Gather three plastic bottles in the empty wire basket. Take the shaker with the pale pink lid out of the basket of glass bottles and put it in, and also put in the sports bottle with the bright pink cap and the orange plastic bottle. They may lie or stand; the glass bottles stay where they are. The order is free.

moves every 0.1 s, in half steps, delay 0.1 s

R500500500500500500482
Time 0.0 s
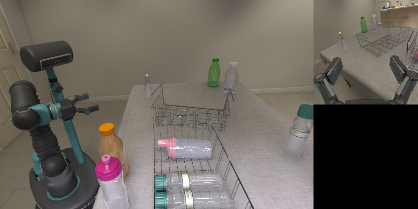C528 R432579410577507564563513423096e330578450

R502500496494498499500
R504498493484496501500
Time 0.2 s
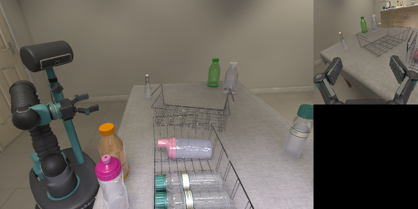C528 R432579410576508564563512423096e330578449

R507496486474492502500
R508494481465490502500
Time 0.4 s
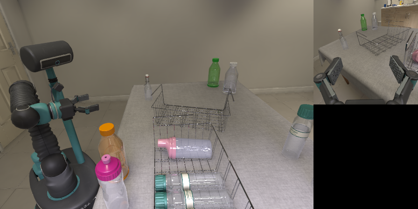C528 R433579408575514565565505424085e331577447

R510494476456486502500
R511492474448480500500
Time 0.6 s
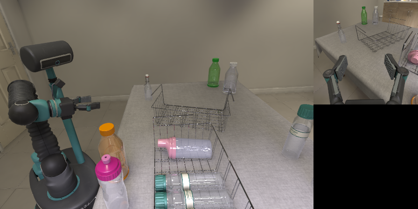C528 R434578407573522565567497426078e332576446

R513494471444478502500
R513492471444478504500
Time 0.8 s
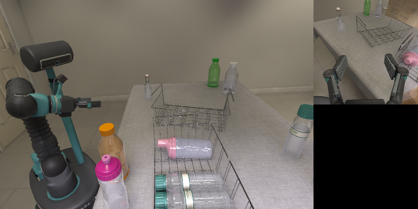C528 R435577404567535565573483434078e335574441

R513492471444478504500
R513492471444480504500
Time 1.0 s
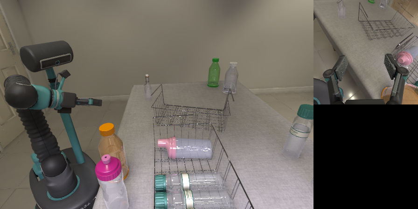C528 R437576400560552560579468448078e339572433

R513492471443480501500
R514492469441482500500
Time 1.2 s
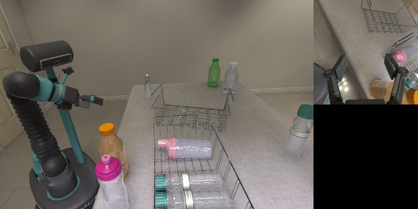C528 R438576397556565552583459462078e341571430

R514492469441482500500
R513490471441484500500
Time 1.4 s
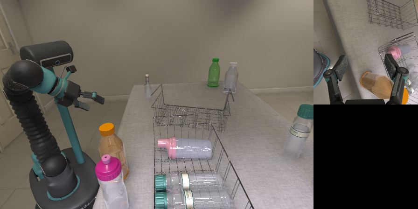C528 R440575393553575540585452477078e342571427

R515490467443484501500
R512490468443482501500
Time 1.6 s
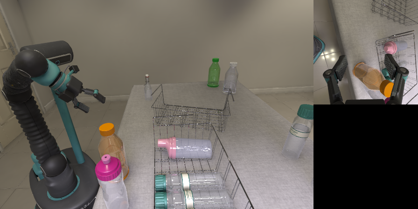C528 R441574390550582527586449493078e343570425

R515490467443480501500
R514488469442480503500
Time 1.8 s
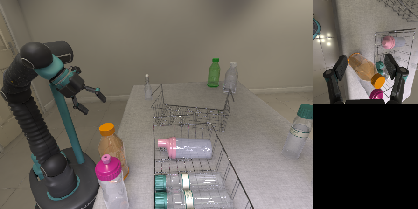C528 R443573387549586513586450510078e343570423

R515488467443478506500
R514488465444476507500
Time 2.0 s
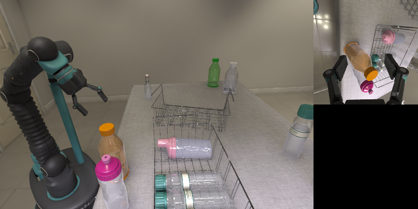C528 R444572384547588501586454523078e344570422

R516488465446476508500
R514488469449478507500
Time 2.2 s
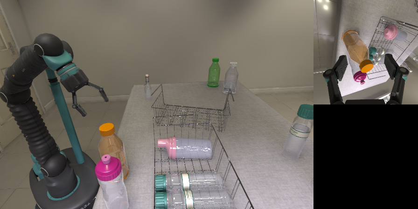C528 R446570379545588484583465543078e345570420

R513490471453480507500
R511490474458482507500
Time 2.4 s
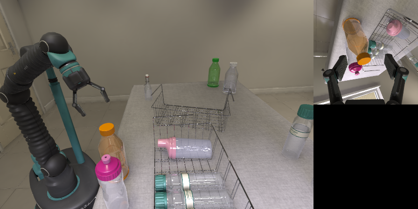C528 R447569377545586475581473552078e345570420

R511492479462486507500
R508492481467488507500
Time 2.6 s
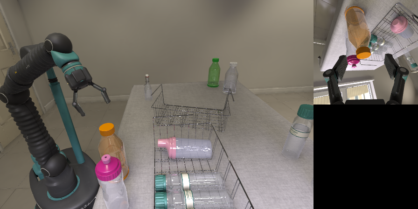C528 R449568374544582463577486562078e344570419

R506494485474490507500
R504494488479494505500
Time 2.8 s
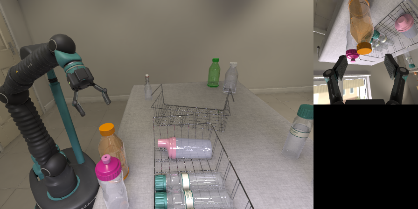C528 R450567372544579458575493565078e344570419

R504498493486496504500
R502498496
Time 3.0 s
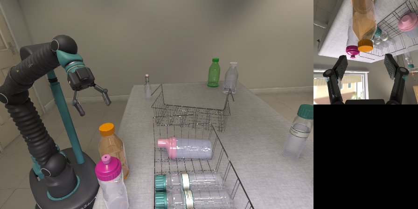C528 R450567371543577453574499568078e344570419

hold
hold
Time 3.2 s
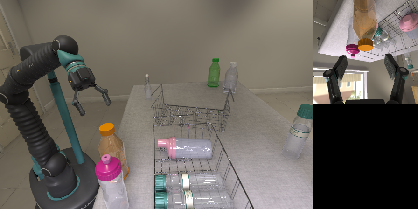C528 R450567371543577453574500568078e344570419

R501502498
R506512494
R511524488
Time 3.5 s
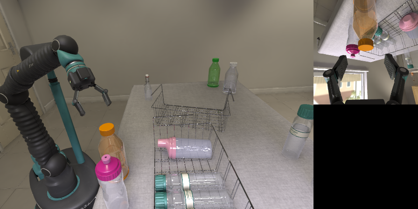C528 R450567371543577453574500568078e344570419

R517534480
R522540475
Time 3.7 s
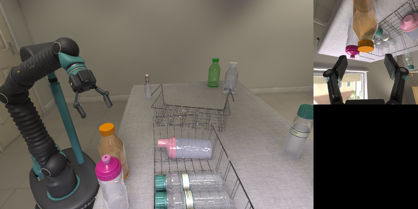C528 R452570369543577453574500568078e344570419

R523542474
R522540475
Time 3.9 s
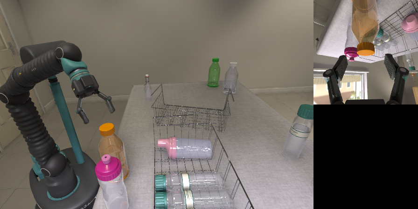C528 R454575366543577453574500568078e345570419

R518536478
R514528482
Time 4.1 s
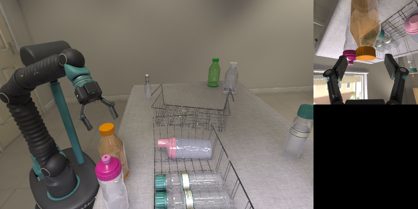C528 R457579364543577453574500568078e347570419

R511522488
R509516491
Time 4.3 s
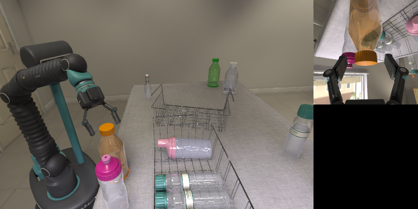C528 R458582362543577453574500568078e347570419

R506508494
hold
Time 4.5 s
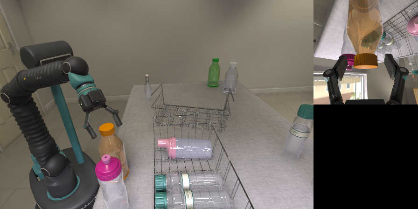C528 R459583361543577453574500568078e348570418

hold
R498500499500500500460
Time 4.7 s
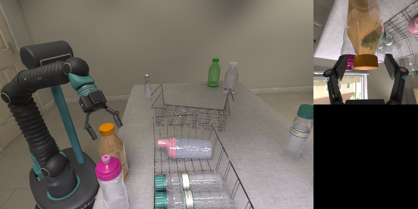C528 R459583361543577453574500568078e348570418

R500500500500500500460
R500500500500500500460
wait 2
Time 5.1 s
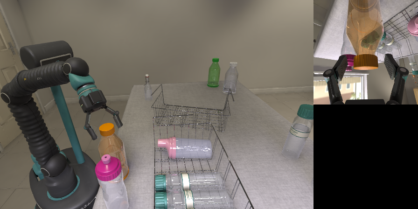C528 R459583361543577453574500568076e348570418

R500500500500500500460
hold
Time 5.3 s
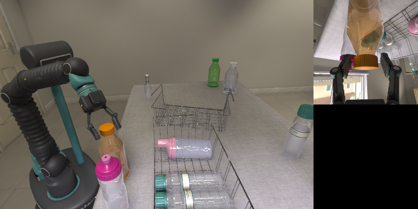C528 R459583361543577453574500568045e348570419

hold
R500498500
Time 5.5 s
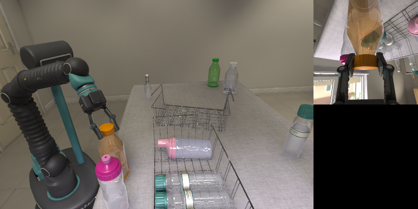C528 R459583361543577453574500568044e348570418

R500486500
R500474500
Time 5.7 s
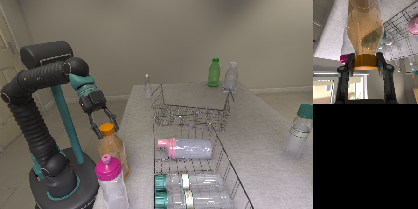C528 R459583361543577453574500568044e348570418

R498460499
R498452499
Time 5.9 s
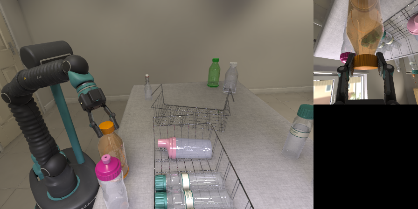C528 R459580361543577453574500568044e349569418

R500456500
R502466501
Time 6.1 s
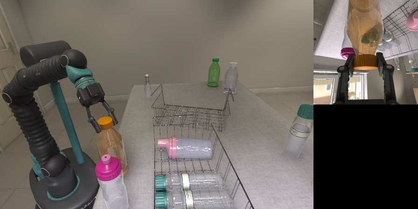C528 R459574361543577453574500568044e351569417

R500480500
hold
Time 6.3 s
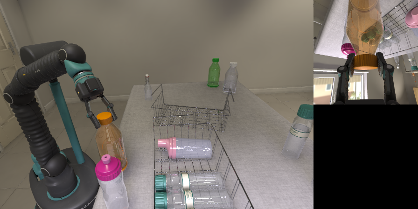C528 R459571361543577453574500568044e352569417

hold
hold
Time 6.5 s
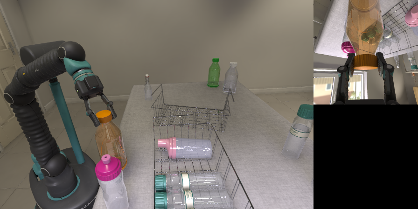C528 R459571361543577453574500568044e352569417

R502486513496498498500
R504472527496494495500
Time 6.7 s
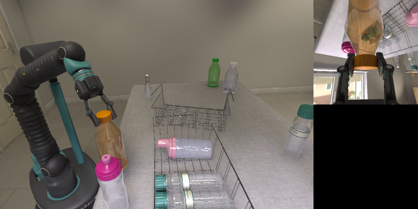C528 R459570362544576453573500568044e352569417

R505458541494488494500
R509450552493484492500
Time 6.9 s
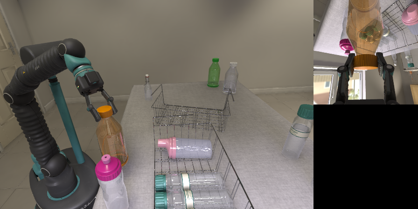C528 R460566366547574453571500571044e351569417

R513440566490482488500
R514434575490478488500
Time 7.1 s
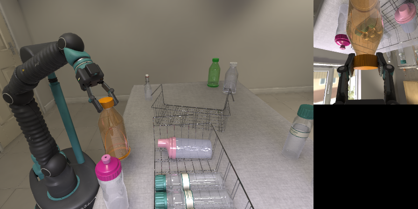C528 R461560373553571453566500575044e350569417

R519432580490476488500
R522436582492476489500
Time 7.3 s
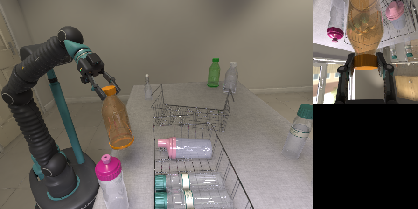C528 R463552382560567456559500581044e350569417

R528444587492474489500
R534450590494472490500
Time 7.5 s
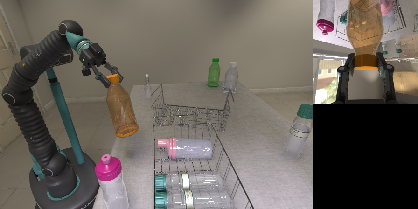C528 R465546391566563459552501585044e351569416

R543460590496470491500
R550470590498470492500
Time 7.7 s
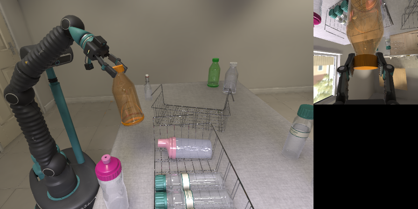C528 R469541401572560466543501590044e355569416

R556482591498470492500
R560488591498470495500
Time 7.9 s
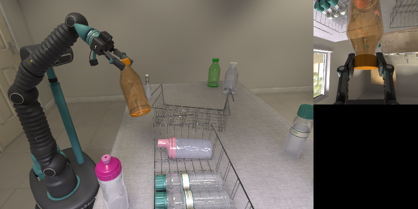C528 R473539408575559471535501594044e357569416

R565498587497470496500
R569506584499470497500
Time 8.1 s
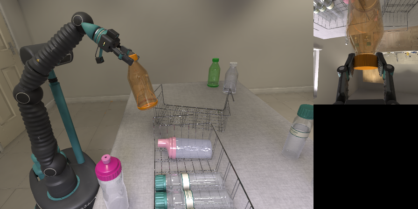C528 R480538418579557479525501597044e362570417

R569514584499472497500
R569522584500472500500
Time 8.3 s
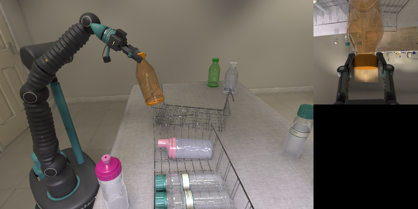C528 R488540429582557488513502599044e370570419

R565530582500472504500
R563536578501474507500
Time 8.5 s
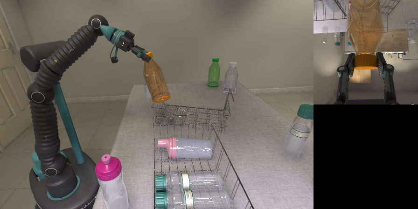C528 R495543438581558496503502600044e377572422

R560544579500476509500
R556550577501476512500
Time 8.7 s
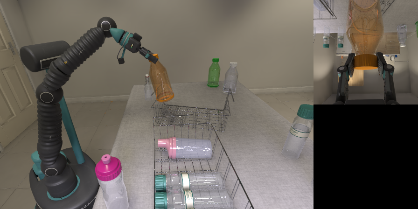C528 R502547446579561503494502600044e384574424

R551556575501478512500
R548560571500478513500
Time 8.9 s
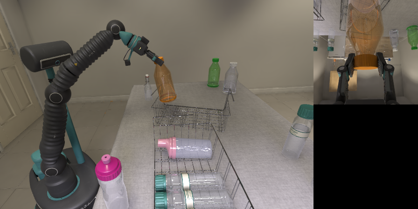C528 R507553455576564510486502599044e391576427

R545564569499480515500
R542568565497482514500
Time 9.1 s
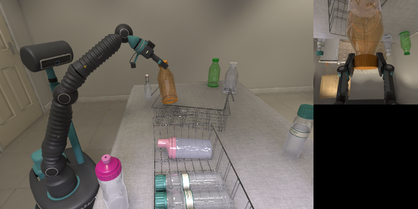C528 R512560462571569515478501598044e398580430

R534566559498484512500
R528562549498486512500
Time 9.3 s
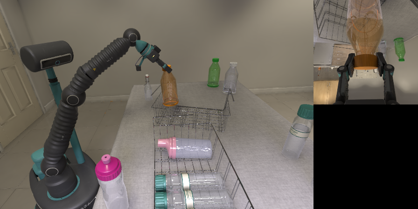C528 R516567469567572518472502596044e403583433

R521558536499490511500
R514554525499492506500
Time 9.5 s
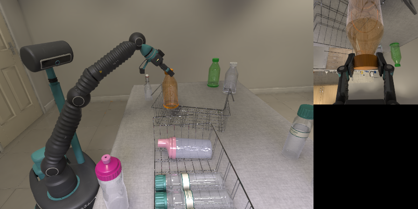C528 R518574473563575520469501595044e407585434

R506542514
R502532505499498502500
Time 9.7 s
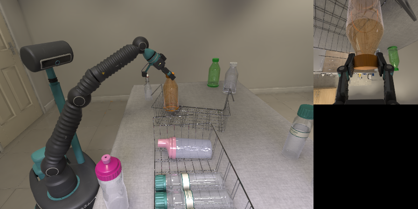C528 R519579475562576521467501594044e405584434

R498520499
R498514499
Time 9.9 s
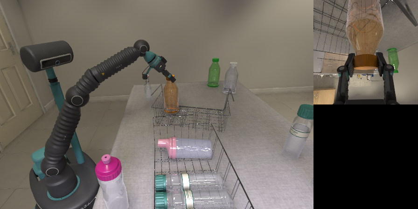C528 R519581475561576521466501594044e404583434

hold
hold
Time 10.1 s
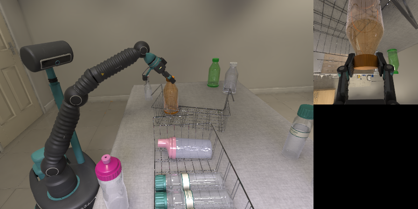C528 R519582475562576521466501594044e403583433

hold
R500502500500500500528
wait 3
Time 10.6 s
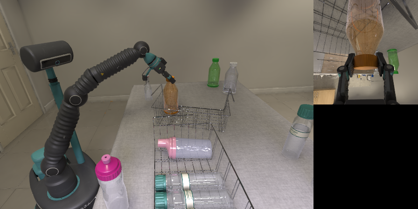C528 R519582475562576521466501594044e403583433

hold
hold
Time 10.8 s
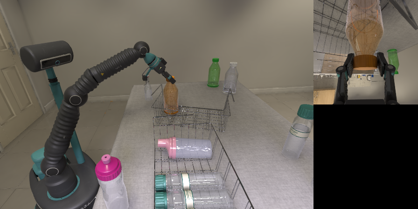C528 R519582475561576521466501594062e403583433

hold
hold
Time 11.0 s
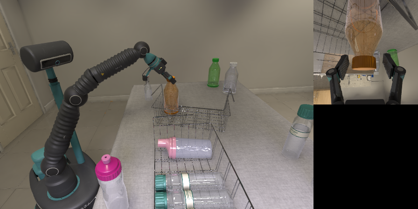C528 R519582475561576521466501594072e403583433

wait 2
R489484494
R476470490
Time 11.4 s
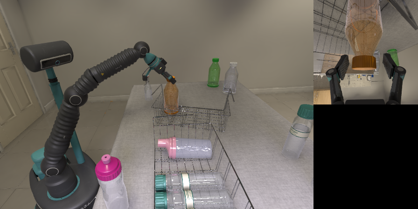C528 R519582475561576521466501594072e403582433

R464458479502502501500
R461456463504502502500
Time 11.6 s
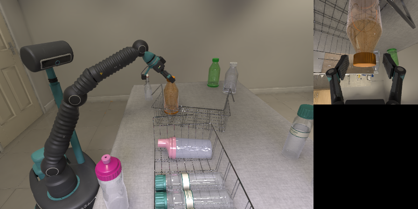C528 R516578474562576521467501594072e400581432

R464466436505504503500
R471480410507506504521
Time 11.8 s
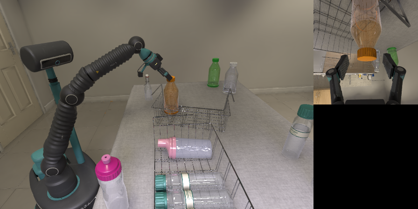C528 R512574469561576522467499595072e397579429

R480494397508510506500
R486502393510510507500
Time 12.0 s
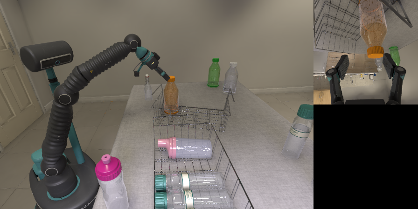C528 R509572458561576522470496595072e393577424

R494512392508510506500
R496514392508510506500
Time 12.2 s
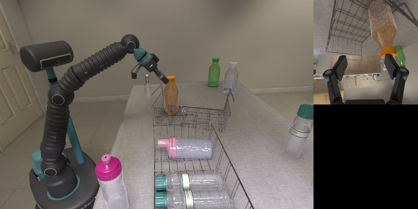C528 R508573447560577523474492596092e390575420

R502516394508510506500
R504518394507512504500
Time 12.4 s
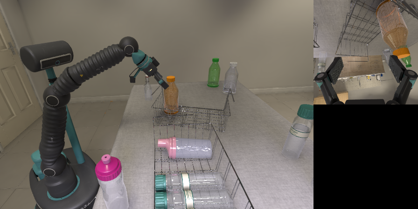C528 R508574436559578523478488597093e389575417

R505520392507512504500
R504518394506510506500
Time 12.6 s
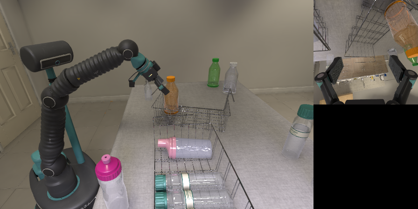C528 R509577424559578523482485597093e389575414

R505520392506510506500
R506522395506512506500
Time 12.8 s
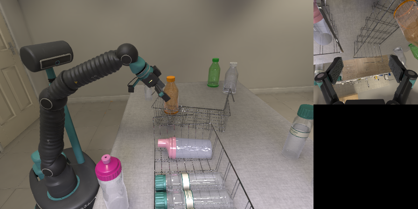C528 R510579413558579523485482597093e391576410

R503526395506512506500
R505534401506512506500
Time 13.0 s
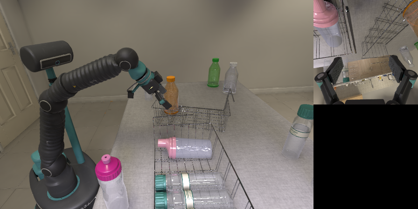C528 R510581402557579523490479597093e393577407

R506546408506512506500
R507558422506512506500
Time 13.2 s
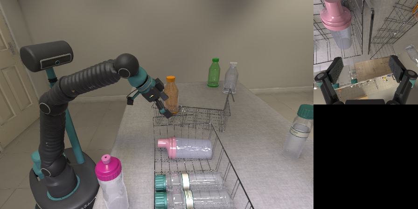C528 R511585391557579522494477597093e394578403

R508568443506512506500
R506568463503512506500
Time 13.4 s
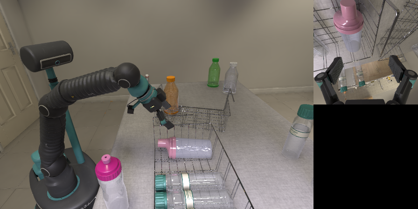C528 R512592383556580522499474597093e394578401

R505564478500510504500
R505554487501508503500
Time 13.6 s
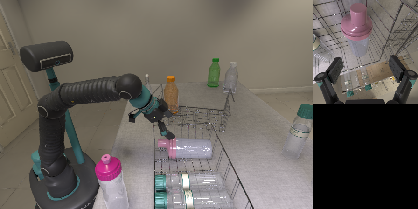C528 R513599380555581521504473596093e394578401

R503542495501506503500
R502534496
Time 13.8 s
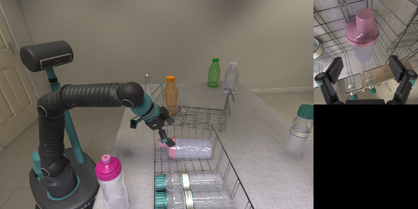C528 R513604379555581520506472596093e393578401

R501518498499502502500
hold
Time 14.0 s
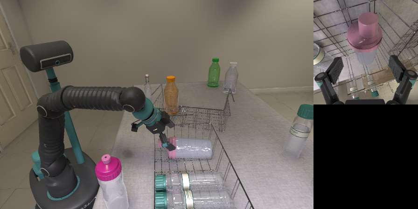C528 R513608379554582519507473596093e393578401

hold
R499500502
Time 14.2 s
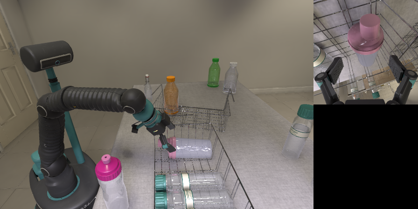C528 R513608379554582519508473596093e393578401

hold
R500502500
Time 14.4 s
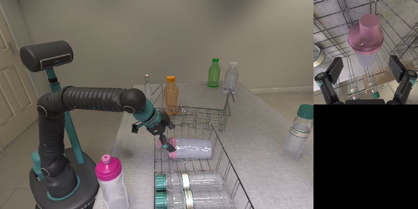C528 R513608379554582519508473596093e393578401

R508510502
R515522506
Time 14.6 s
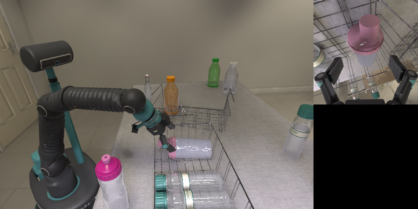C528 R514609379554582519508473596093e394578401

R523536508
R527542510
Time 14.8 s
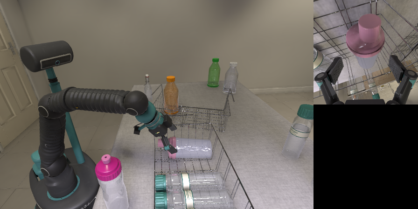C528 R516612380554582519508473596093e395579401

R530546511
R528542511
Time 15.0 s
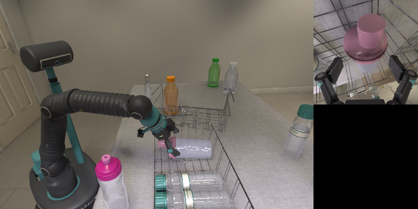C528 R520617381554582519508473596093e398580401

R526536507
R520532506
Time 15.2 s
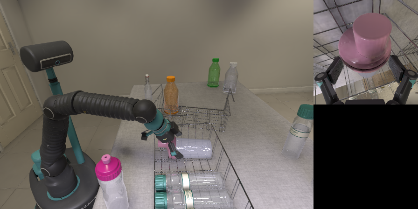C528 R522621382554582519508473596093e400581401

R515524506
R509516505
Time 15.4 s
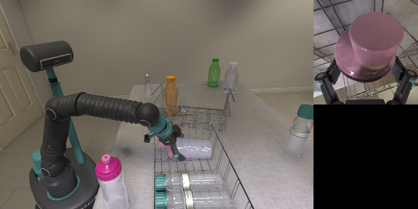C528 R524624383554582519508473596093e401581401

R506508501
hold
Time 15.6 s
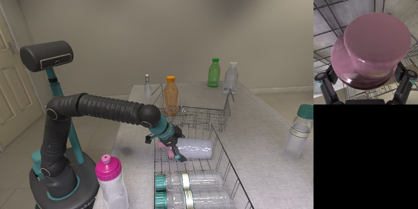C528 R525625383554582519508473596093e402582401

hold
R500500500500500500469
hold
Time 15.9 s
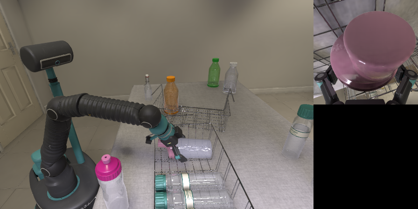C528 R525625383554582519508473596093e402582401

hold
hold
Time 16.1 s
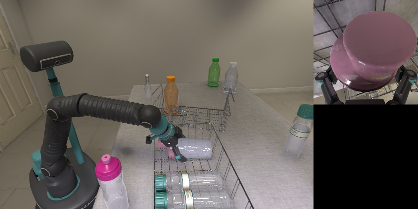C528 R525625383554582519508473596081e402582401

hold
hold
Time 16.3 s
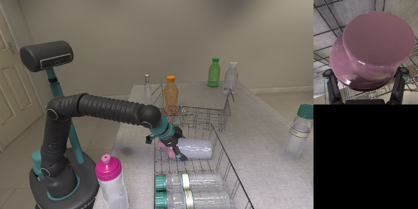C528 R525625383554582519508473596079e402582401

R498498499
R498486499
R500472500
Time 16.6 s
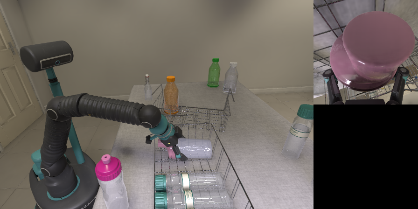C528 R525624383554582519508473596079e402582401

R500460500
R500454500
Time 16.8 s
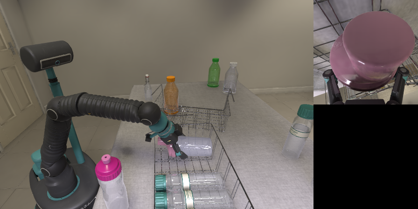C528 R525620383554582519508473596079e402582401

R500454500
R500462500
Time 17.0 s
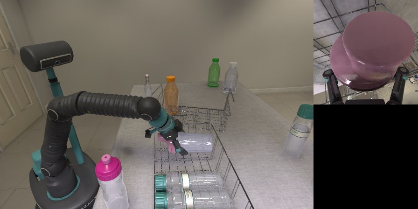C528 R525615383554582519508473596079e403582401

R500478500
hold
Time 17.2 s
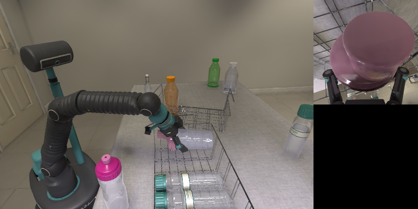C528 R525613383554582519508473596079e403582401

hold
hold
R498482499502500496500
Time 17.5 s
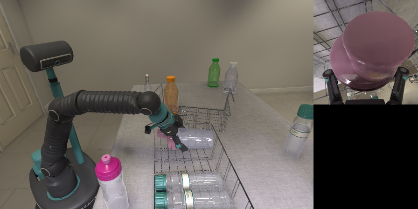C528 R525613383554582519508473596079e403582401

R496462498503500495500
R493440496502502492500
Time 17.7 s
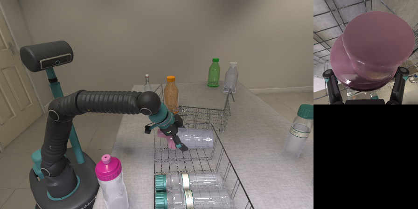C528 R525611383555581520507472596079e403582400

R494428499502502492500
R492412502506502489500
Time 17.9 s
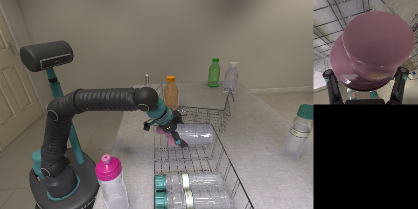C528 R524604382557580520507471595079e402582400

R495404509507502488500
R499400527506502485500
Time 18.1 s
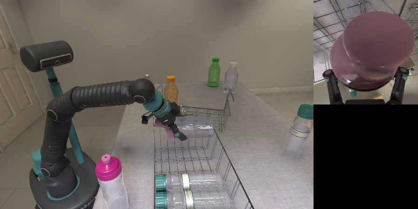C528 R523594383561577521507469595079e402582400

R507410547506502485500
R515432569505500487500
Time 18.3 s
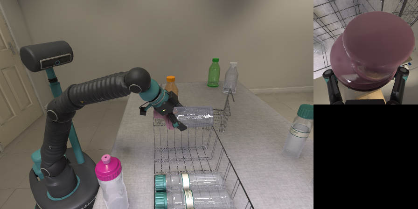C528 R523584386565573522506467594079e403582401

R522456586505500487500
R530478597502502488500
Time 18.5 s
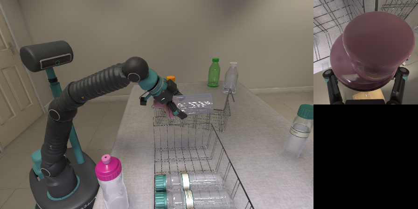C528 R525577394568570523505465594079e404582404

R533490599501502489500
R539502598501500489500
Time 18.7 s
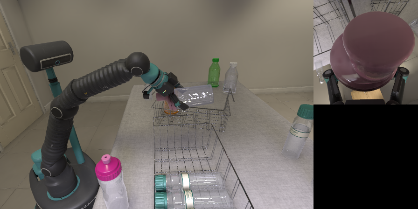C528 R528575405571567523504464593079e403582408

R542508595501500489500
R546518592500500491500
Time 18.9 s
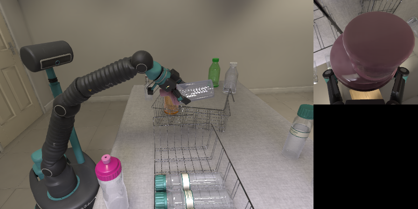C528 R533576415573564523503464593079e405582412

R551530588
R548542580499498502500
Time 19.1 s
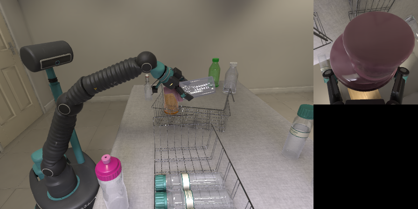C528 R538578425575562523502464593079e408584415

R546556572496500507500
R540570562496500512500
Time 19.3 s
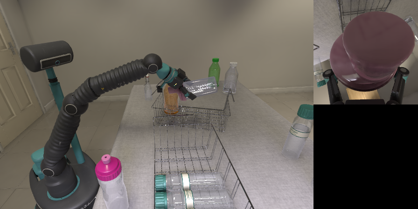C528 R543584433574564522502465594079e413587419

R535578557496502516500
R530584550496502520500
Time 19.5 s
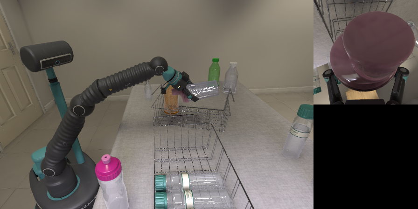C528 R547591440571568521504466594079e419591422

R525588543496502520500
R519584533495502518500
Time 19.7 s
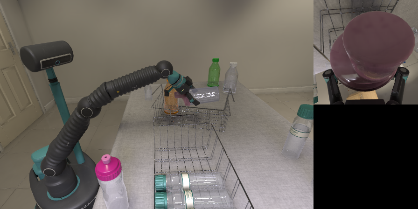C528 R550601445565573519508469595079e425596424

R515576528496502516500
R509566521497500514500
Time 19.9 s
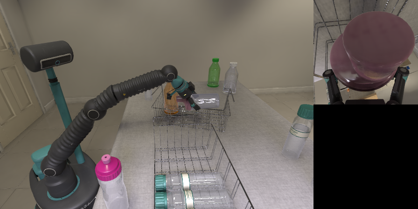C528 R552609449561577517510471595079e428600427

R506560514499500511500
R502548508499500506500
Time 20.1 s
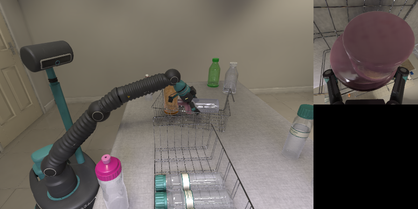C528 R553615450558580516512472595079e429601427

R502540505
R499526502
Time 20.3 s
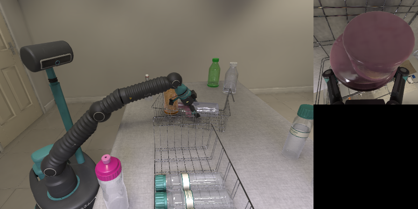C528 R553622452555582516513473595079e429601428

R498518499
hold
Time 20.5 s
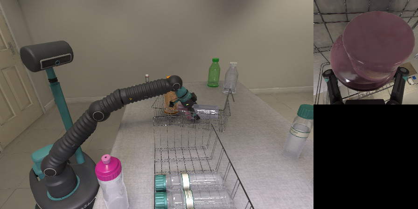C528 R553624452555582516513473595079e428600428

R498502499
hold
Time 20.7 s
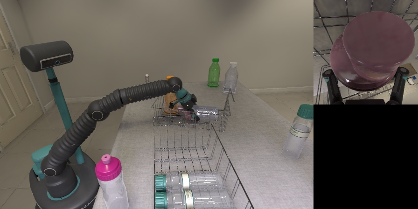C528 R553625452556582516513473595079e428600428

hold
R500500500500500500513
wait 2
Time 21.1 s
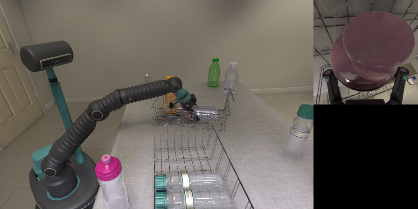C528 R553625452556582516513473595079e428600428

hold
hold
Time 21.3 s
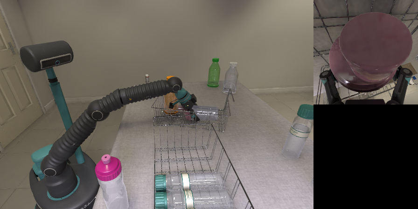C528 R553625452555582516513473595092e428600428

hold
R490484497
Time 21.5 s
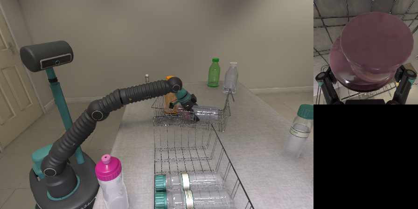C528 R553625452555582516513473595092e428600428

R478466495
R472442494497500496500
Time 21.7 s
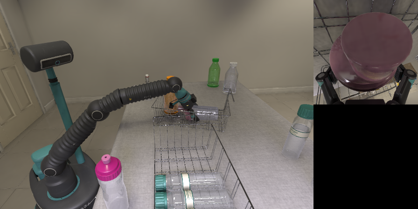C528 R552623451556582516513473595092e426598427

R472428497496498495504
R475408496494494490500
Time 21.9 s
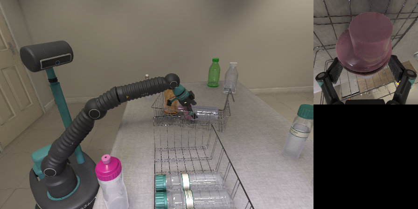C528 R549617451557581515512474596092e424596427

R476398490490492485500
R468398474487494486500
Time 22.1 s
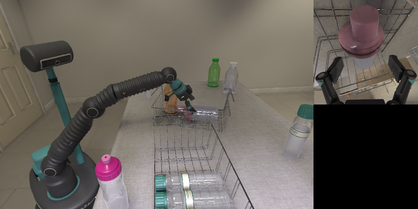C528 R546607450560579515508476597092e422594427

R459410458485498490500
R450430437488502493500
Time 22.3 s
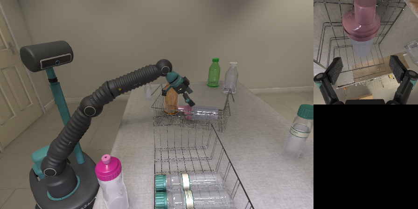C528 R543596447563577512505480598096e419591426

R440450425490506497500
R435468413493510501500
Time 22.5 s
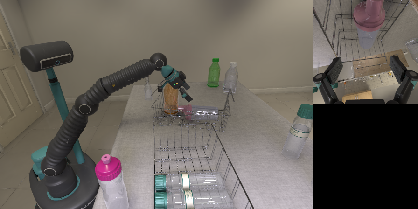C528 R537589440565576508506484599096e411586423

R431480412494512503500
R431490409494514506500
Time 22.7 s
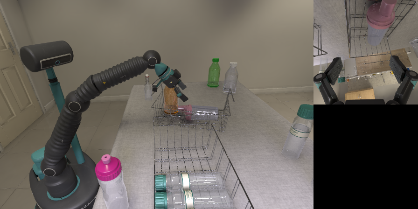C528 R530586430565576504510487599096e403581420

R431494412496514507500
R431498412498516508500
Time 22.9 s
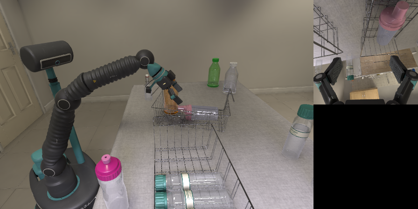C528 R523586421564577499515489598096e396578417

R429498412498516508500
R426496413498516508500
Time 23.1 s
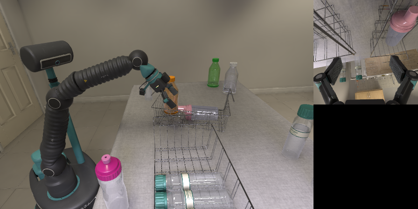C528 R516585411562579495521490597096e389575415

R425494415498516508500
R425490415498516508500
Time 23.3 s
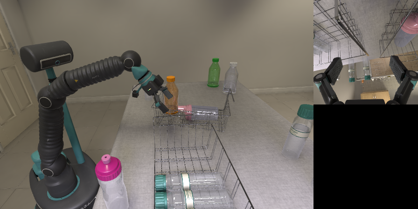C528 R508585402559580491527491596096e382573413

R424488417498516508500
R423482419498518508500
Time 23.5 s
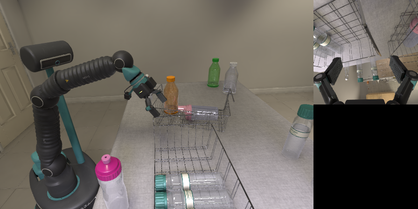C528 R500584393557581488532492594096e377572412

R423480419498518508500
R425476419496516507500
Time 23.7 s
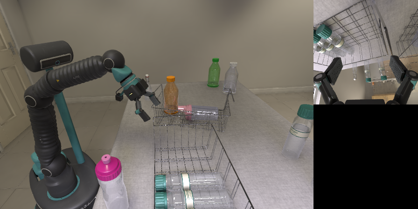C528 R492582384554583484538493592096e373571412

R426474418496516507500
R429476417497516505500
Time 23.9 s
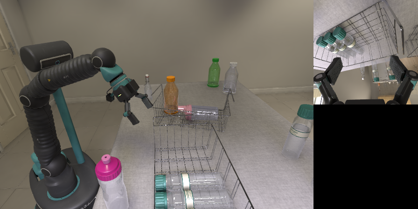C528 R484580376551584480543495590096e369570411

R431482412499516506500
R437486410499514506500
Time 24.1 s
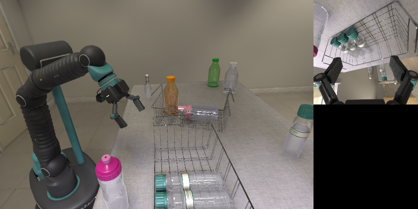C528 R477577367549584477548496587096e367570411

R443490411497514505500
R448494418497512505500
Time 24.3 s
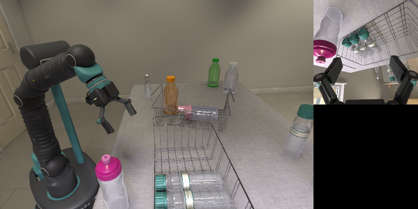C528 R470576357546585475553497585096e367570410

R456498425498512504500
R465500434498510504500
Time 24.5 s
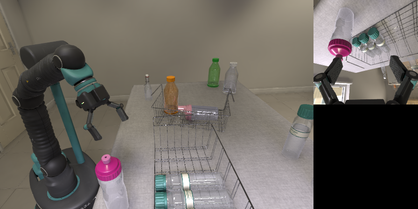C528 R465576348543586472556498583096e367570409

R471500444498508504500
R478500457500506504500
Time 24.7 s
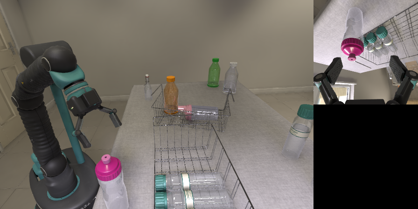C528 R461576342542586471559499581096e367570407

R484502467
R491502482499502502500
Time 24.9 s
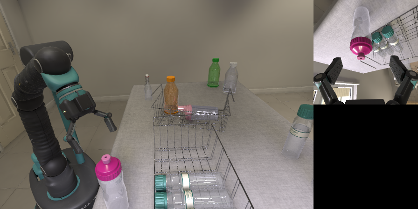C528 R459576337540587470560500580096e368571406

hold
hold
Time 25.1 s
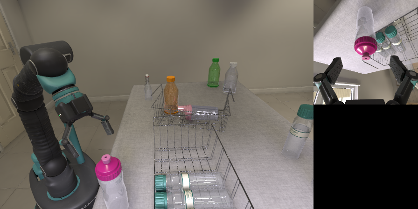C528 R458576336539587470561500579096e368571406

hold
R506512497
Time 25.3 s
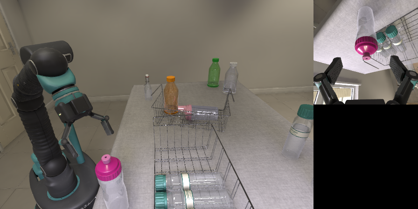C528 R458576336539587470561500579096e368571406

R512524490
R518538487
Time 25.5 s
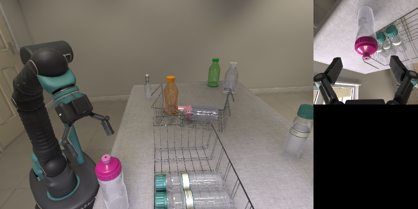C528 R459577335539587470561500579096e369571405

R520544483
R523548483
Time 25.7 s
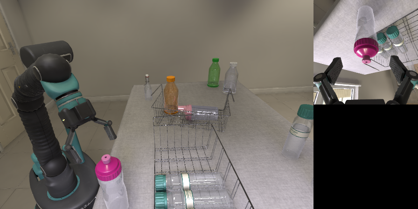C528 R461582334539587470561500579096e369571405

R520546483
R518540487
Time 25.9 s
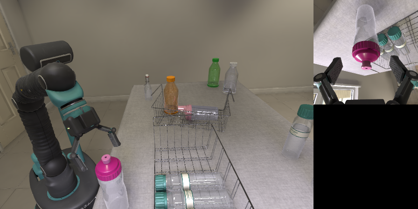C528 R464587332539587470561500579096e370571405

R515532490
R511524492
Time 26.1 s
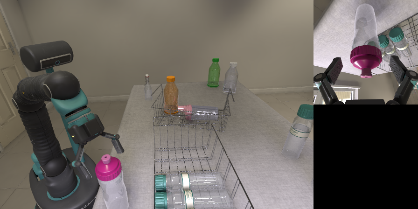C528 R466591331539587470561500579096e371571404

R506516492
R505508496
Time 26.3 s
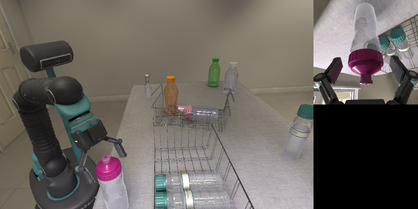C528 R467593330539587470561500579096e371571404

hold
R499500502
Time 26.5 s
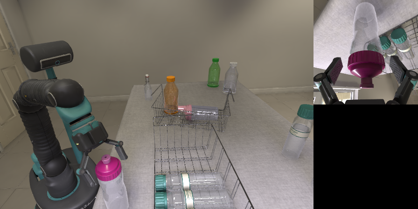C528 R467594329539587470561500579096e371571404

R498500499500500500460
R500500500500500500460
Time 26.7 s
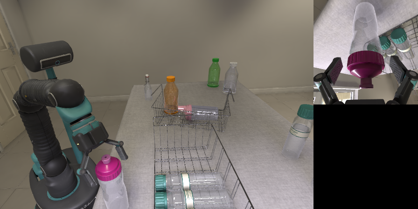C528 R467594330539587470561500579096e371571404

R500500500500500500460
hold
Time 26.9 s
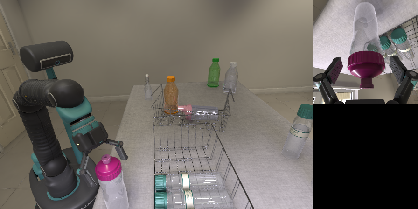C528 R467594330539587470561500579095e371571404

R500500500500500500460
R500500500500500500473
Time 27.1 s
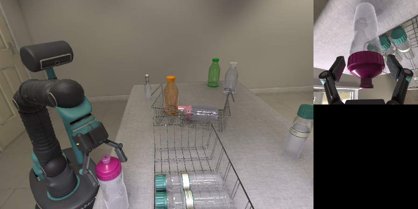C528 R467594330539587470561500579069e371571404

hold
hold
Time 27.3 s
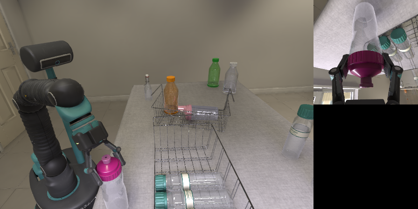C528 R467594330539587470561500579065e371571404

R501500498
R501490498
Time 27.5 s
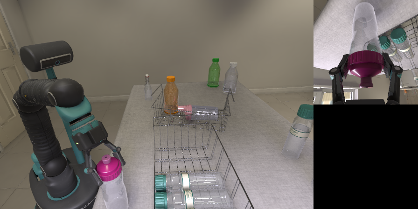C528 R467594330539587470561500579065e371571404

R500476500
R499460502
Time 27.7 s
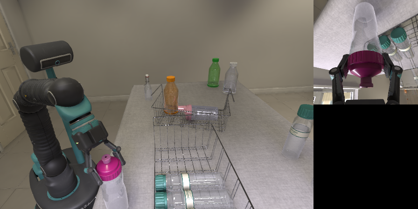C528 R467591330539587470561500579065e372571403

R500454500
R500456500
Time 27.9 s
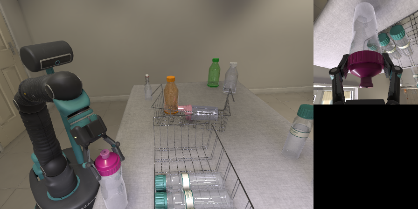C528 R467586330539587470561500579065e373572402

R500464500
R500478500
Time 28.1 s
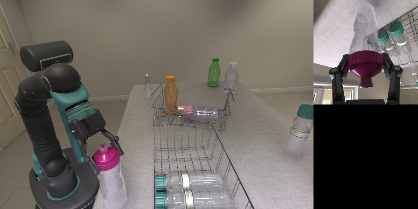C528 R467582330539587469561500579065e375572401

hold
hold
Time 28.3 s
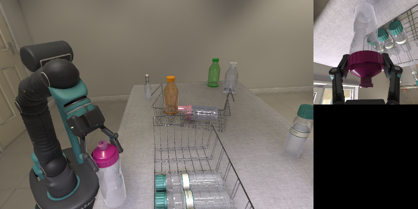C528 R467581330539587470561500579065e375572400

hold
R501492516499496497500
R505484534499492497500
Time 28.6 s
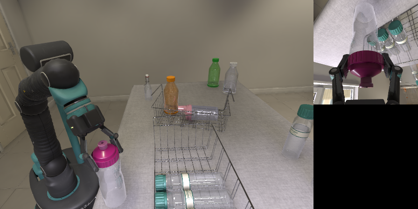C528 R467581330539587470561500579065e374572401

R505476555499488497500
R507472567498486499500
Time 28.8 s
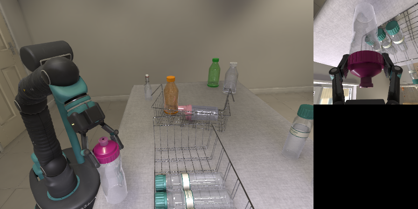C528 R467580333541586470559500581065e374572402

R508464583496482498500
R509462593497478496500
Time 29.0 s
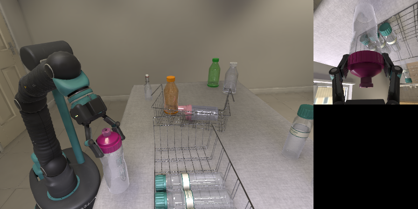C528 R468576342543586472553501585065e371571406

R508460600499476497500
R510460600500476500500
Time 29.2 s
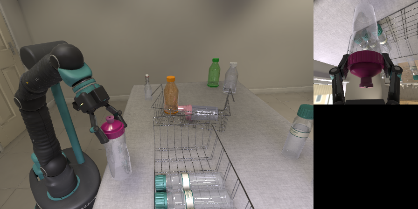C528 R469572353547585475546501589065e368570409

R513462600500476500500
R513462600501476498500
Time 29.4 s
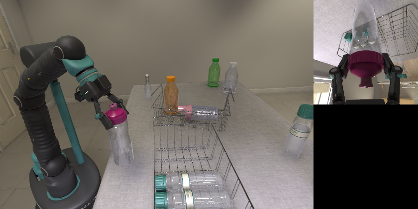C528 R470568363549585478538502592065e368570410

R515464601501476498500
R516464601501476498500
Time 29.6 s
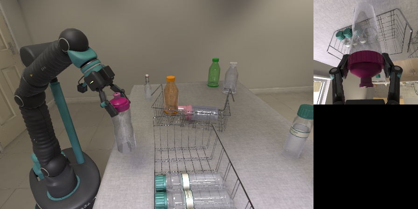C528 R471564374551584482530502595065e368570412

R519462601500476496500
R522462600501476494500
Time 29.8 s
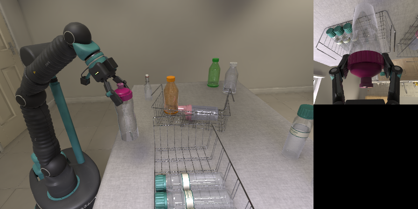C528 R473560385553584487522502598065e369570413

R526462600501478489500
R529464599500478487500
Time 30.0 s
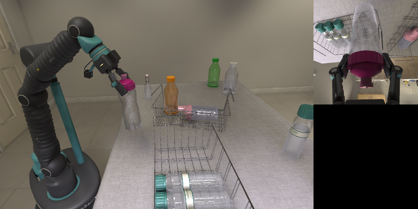C528 R474557393555583490516502599065e370570413

R532464598499478484500
R537468597500478482500
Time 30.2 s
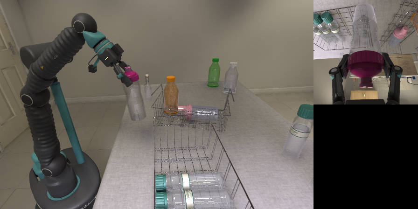C528 R478552406560580495506501600065e372571415

R542472597502476483500
R546478597504476484500
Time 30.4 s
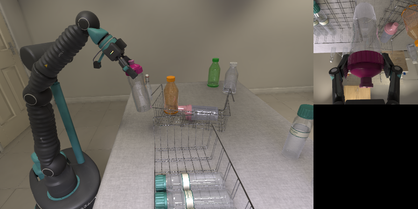C528 R482549416565576500498501600065e374571416

R554490594502476488500
R559504590500476491500
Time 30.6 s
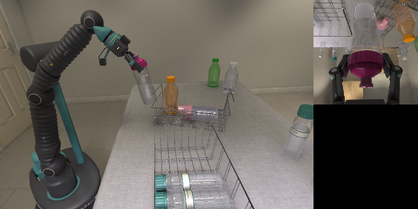C528 R486547427569572507490501599065e378572418

R565526582498474499500
R564542572499476506500
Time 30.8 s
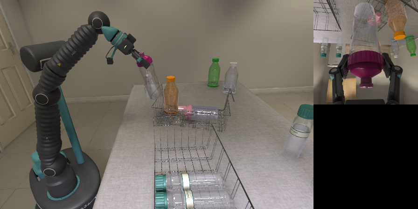C528 R493548436569571512481502598065e385574420

R561562560496478512500
R554576547494480515500
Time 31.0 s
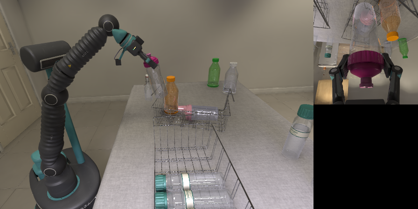C528 R499553444566573517473502596065e393577422

R547588534492482519500
R540594523493486517500
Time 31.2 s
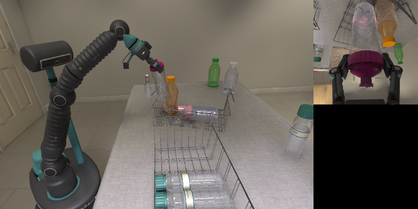C528 R505562448560578520466503594065e398579424

R527590514495490513500
R516580508494494511500
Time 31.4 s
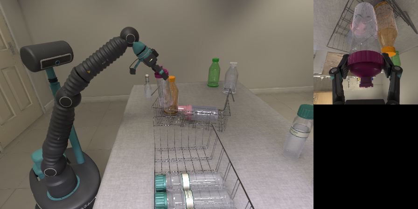C528 R509572451554582520461503592065e399579424

R509572505496496507500
R505564503498498504500
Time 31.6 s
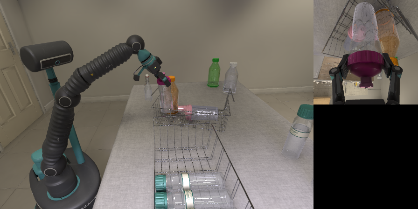C528 R510579451551583520460503591065e398579424

R502550501
R500542500499500502500
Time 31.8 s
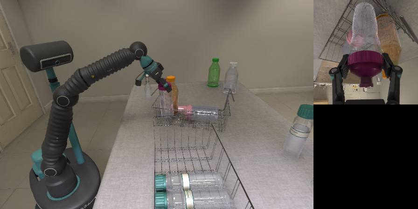C528 R511587452550584520459503591065e395578424

R498530499
R500520500
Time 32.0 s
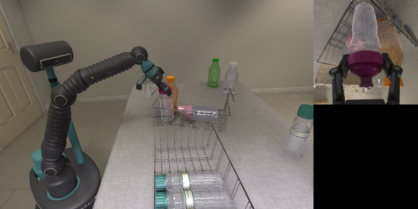C528 R511591452550585520459503591065e393577423

R498508499
R498504499
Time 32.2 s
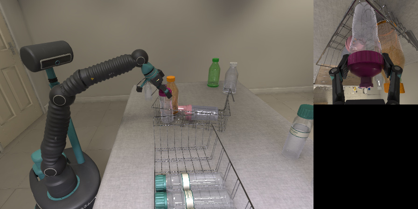C528 R511593452550585520459503591065e393577423

hold
hold
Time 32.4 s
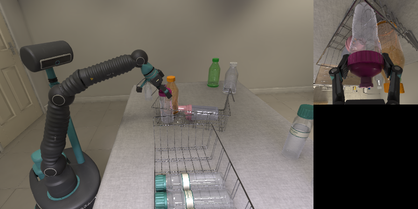C528 R511593452550584520459503591065e393577423

hold
hold
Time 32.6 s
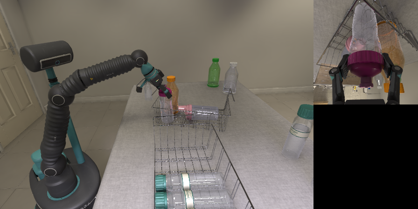C528 R511593452550584520459503591065e392577423

hold
hold
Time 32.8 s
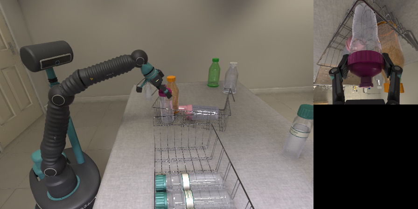C528 R511593452550584520459503591065e392577423

hold
R500500500500500500500
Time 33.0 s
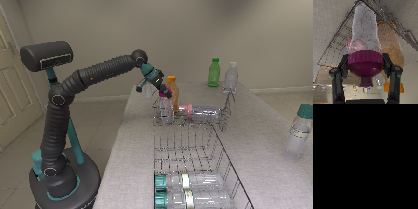C528 R511593452550584520459503591065e392577423

hold
hold
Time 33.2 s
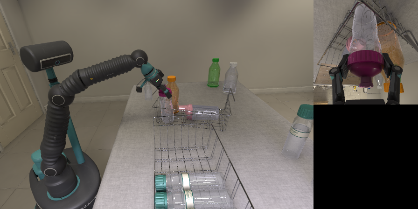C528 R511593452550584520459503591065e392577423

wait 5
R500500500500500500528
hold
hold
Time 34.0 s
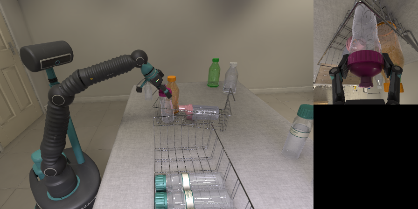C528 R511593452550584520459503591065e392576423

hold
hold
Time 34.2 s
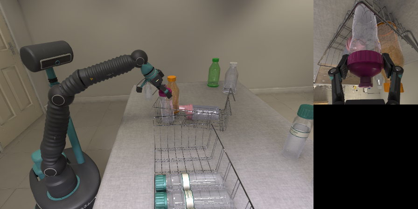C528 R511593452550584520459503591073e392576423

hold
R498498499
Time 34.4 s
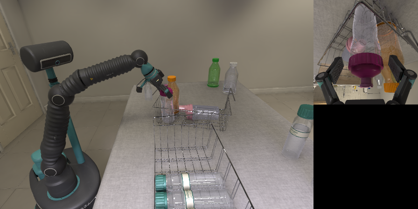C528 R511593452550584520459503591093e392577423

R493490496499500502500
R484478492
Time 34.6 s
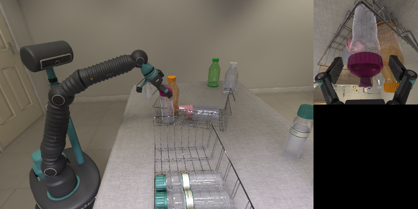C528 R511593452550584520459503591093e392576423

R473458490
R463442489500500500503
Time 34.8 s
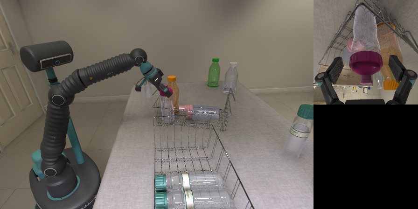C528 R509590451550585520459503591093e391576423

R452430488
R443426488
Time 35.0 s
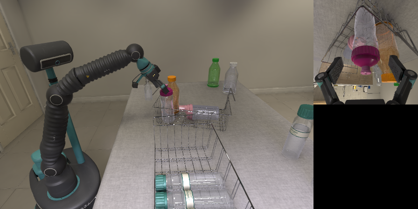C528 R504583449550584520459503591093e389575422

R442426490
R448434491
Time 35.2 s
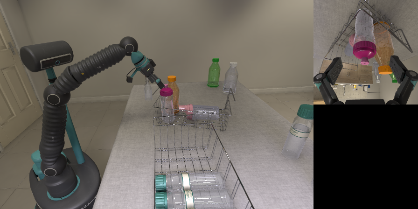C528 R498575448550584520459503591096e387574422

R456444493
R461452493
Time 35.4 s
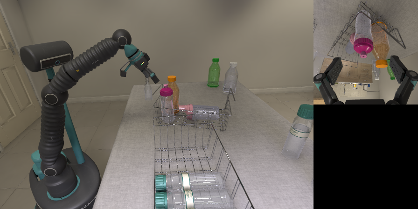C528 R493568447550584520459503591096e386574422

R471462496
R478470495
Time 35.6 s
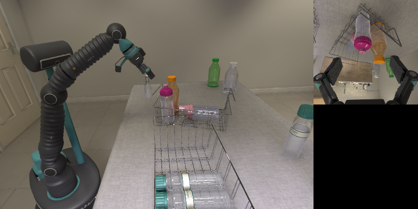C528 R489563446550584520459503591096e386574421

R488484498
hold
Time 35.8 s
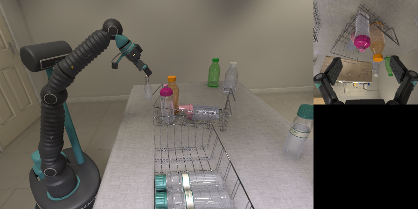C528 R487560446550584520459503591096e386574422

R500498500
hold
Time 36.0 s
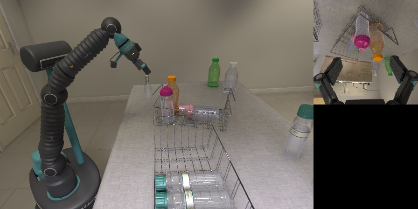C528 R487560446550584520459503591096e386574422

hold
R498500499
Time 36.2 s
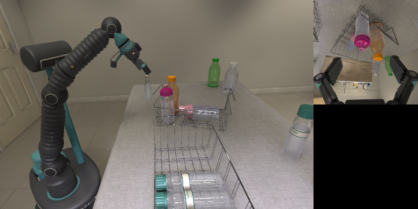C528 R487560446550585520459503591096e387574422

hold
hold
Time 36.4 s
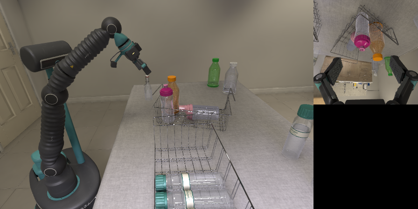C528 R487560446550585520459503591096e386574422

hold
hold
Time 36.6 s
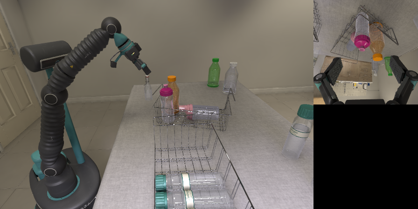C528 R486560446550585520459503591096e386574422

hold
hold
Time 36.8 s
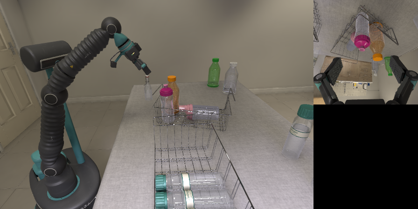C528 R486560446550585520459503591096e386574422

hold
hold
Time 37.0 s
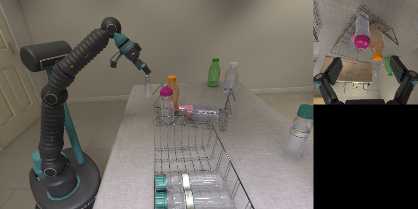C528 R487560446550585520459503591096e386574422

hold
hold
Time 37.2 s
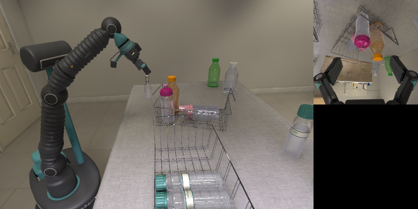C528 R487560446550585520459503591096e386574422

done
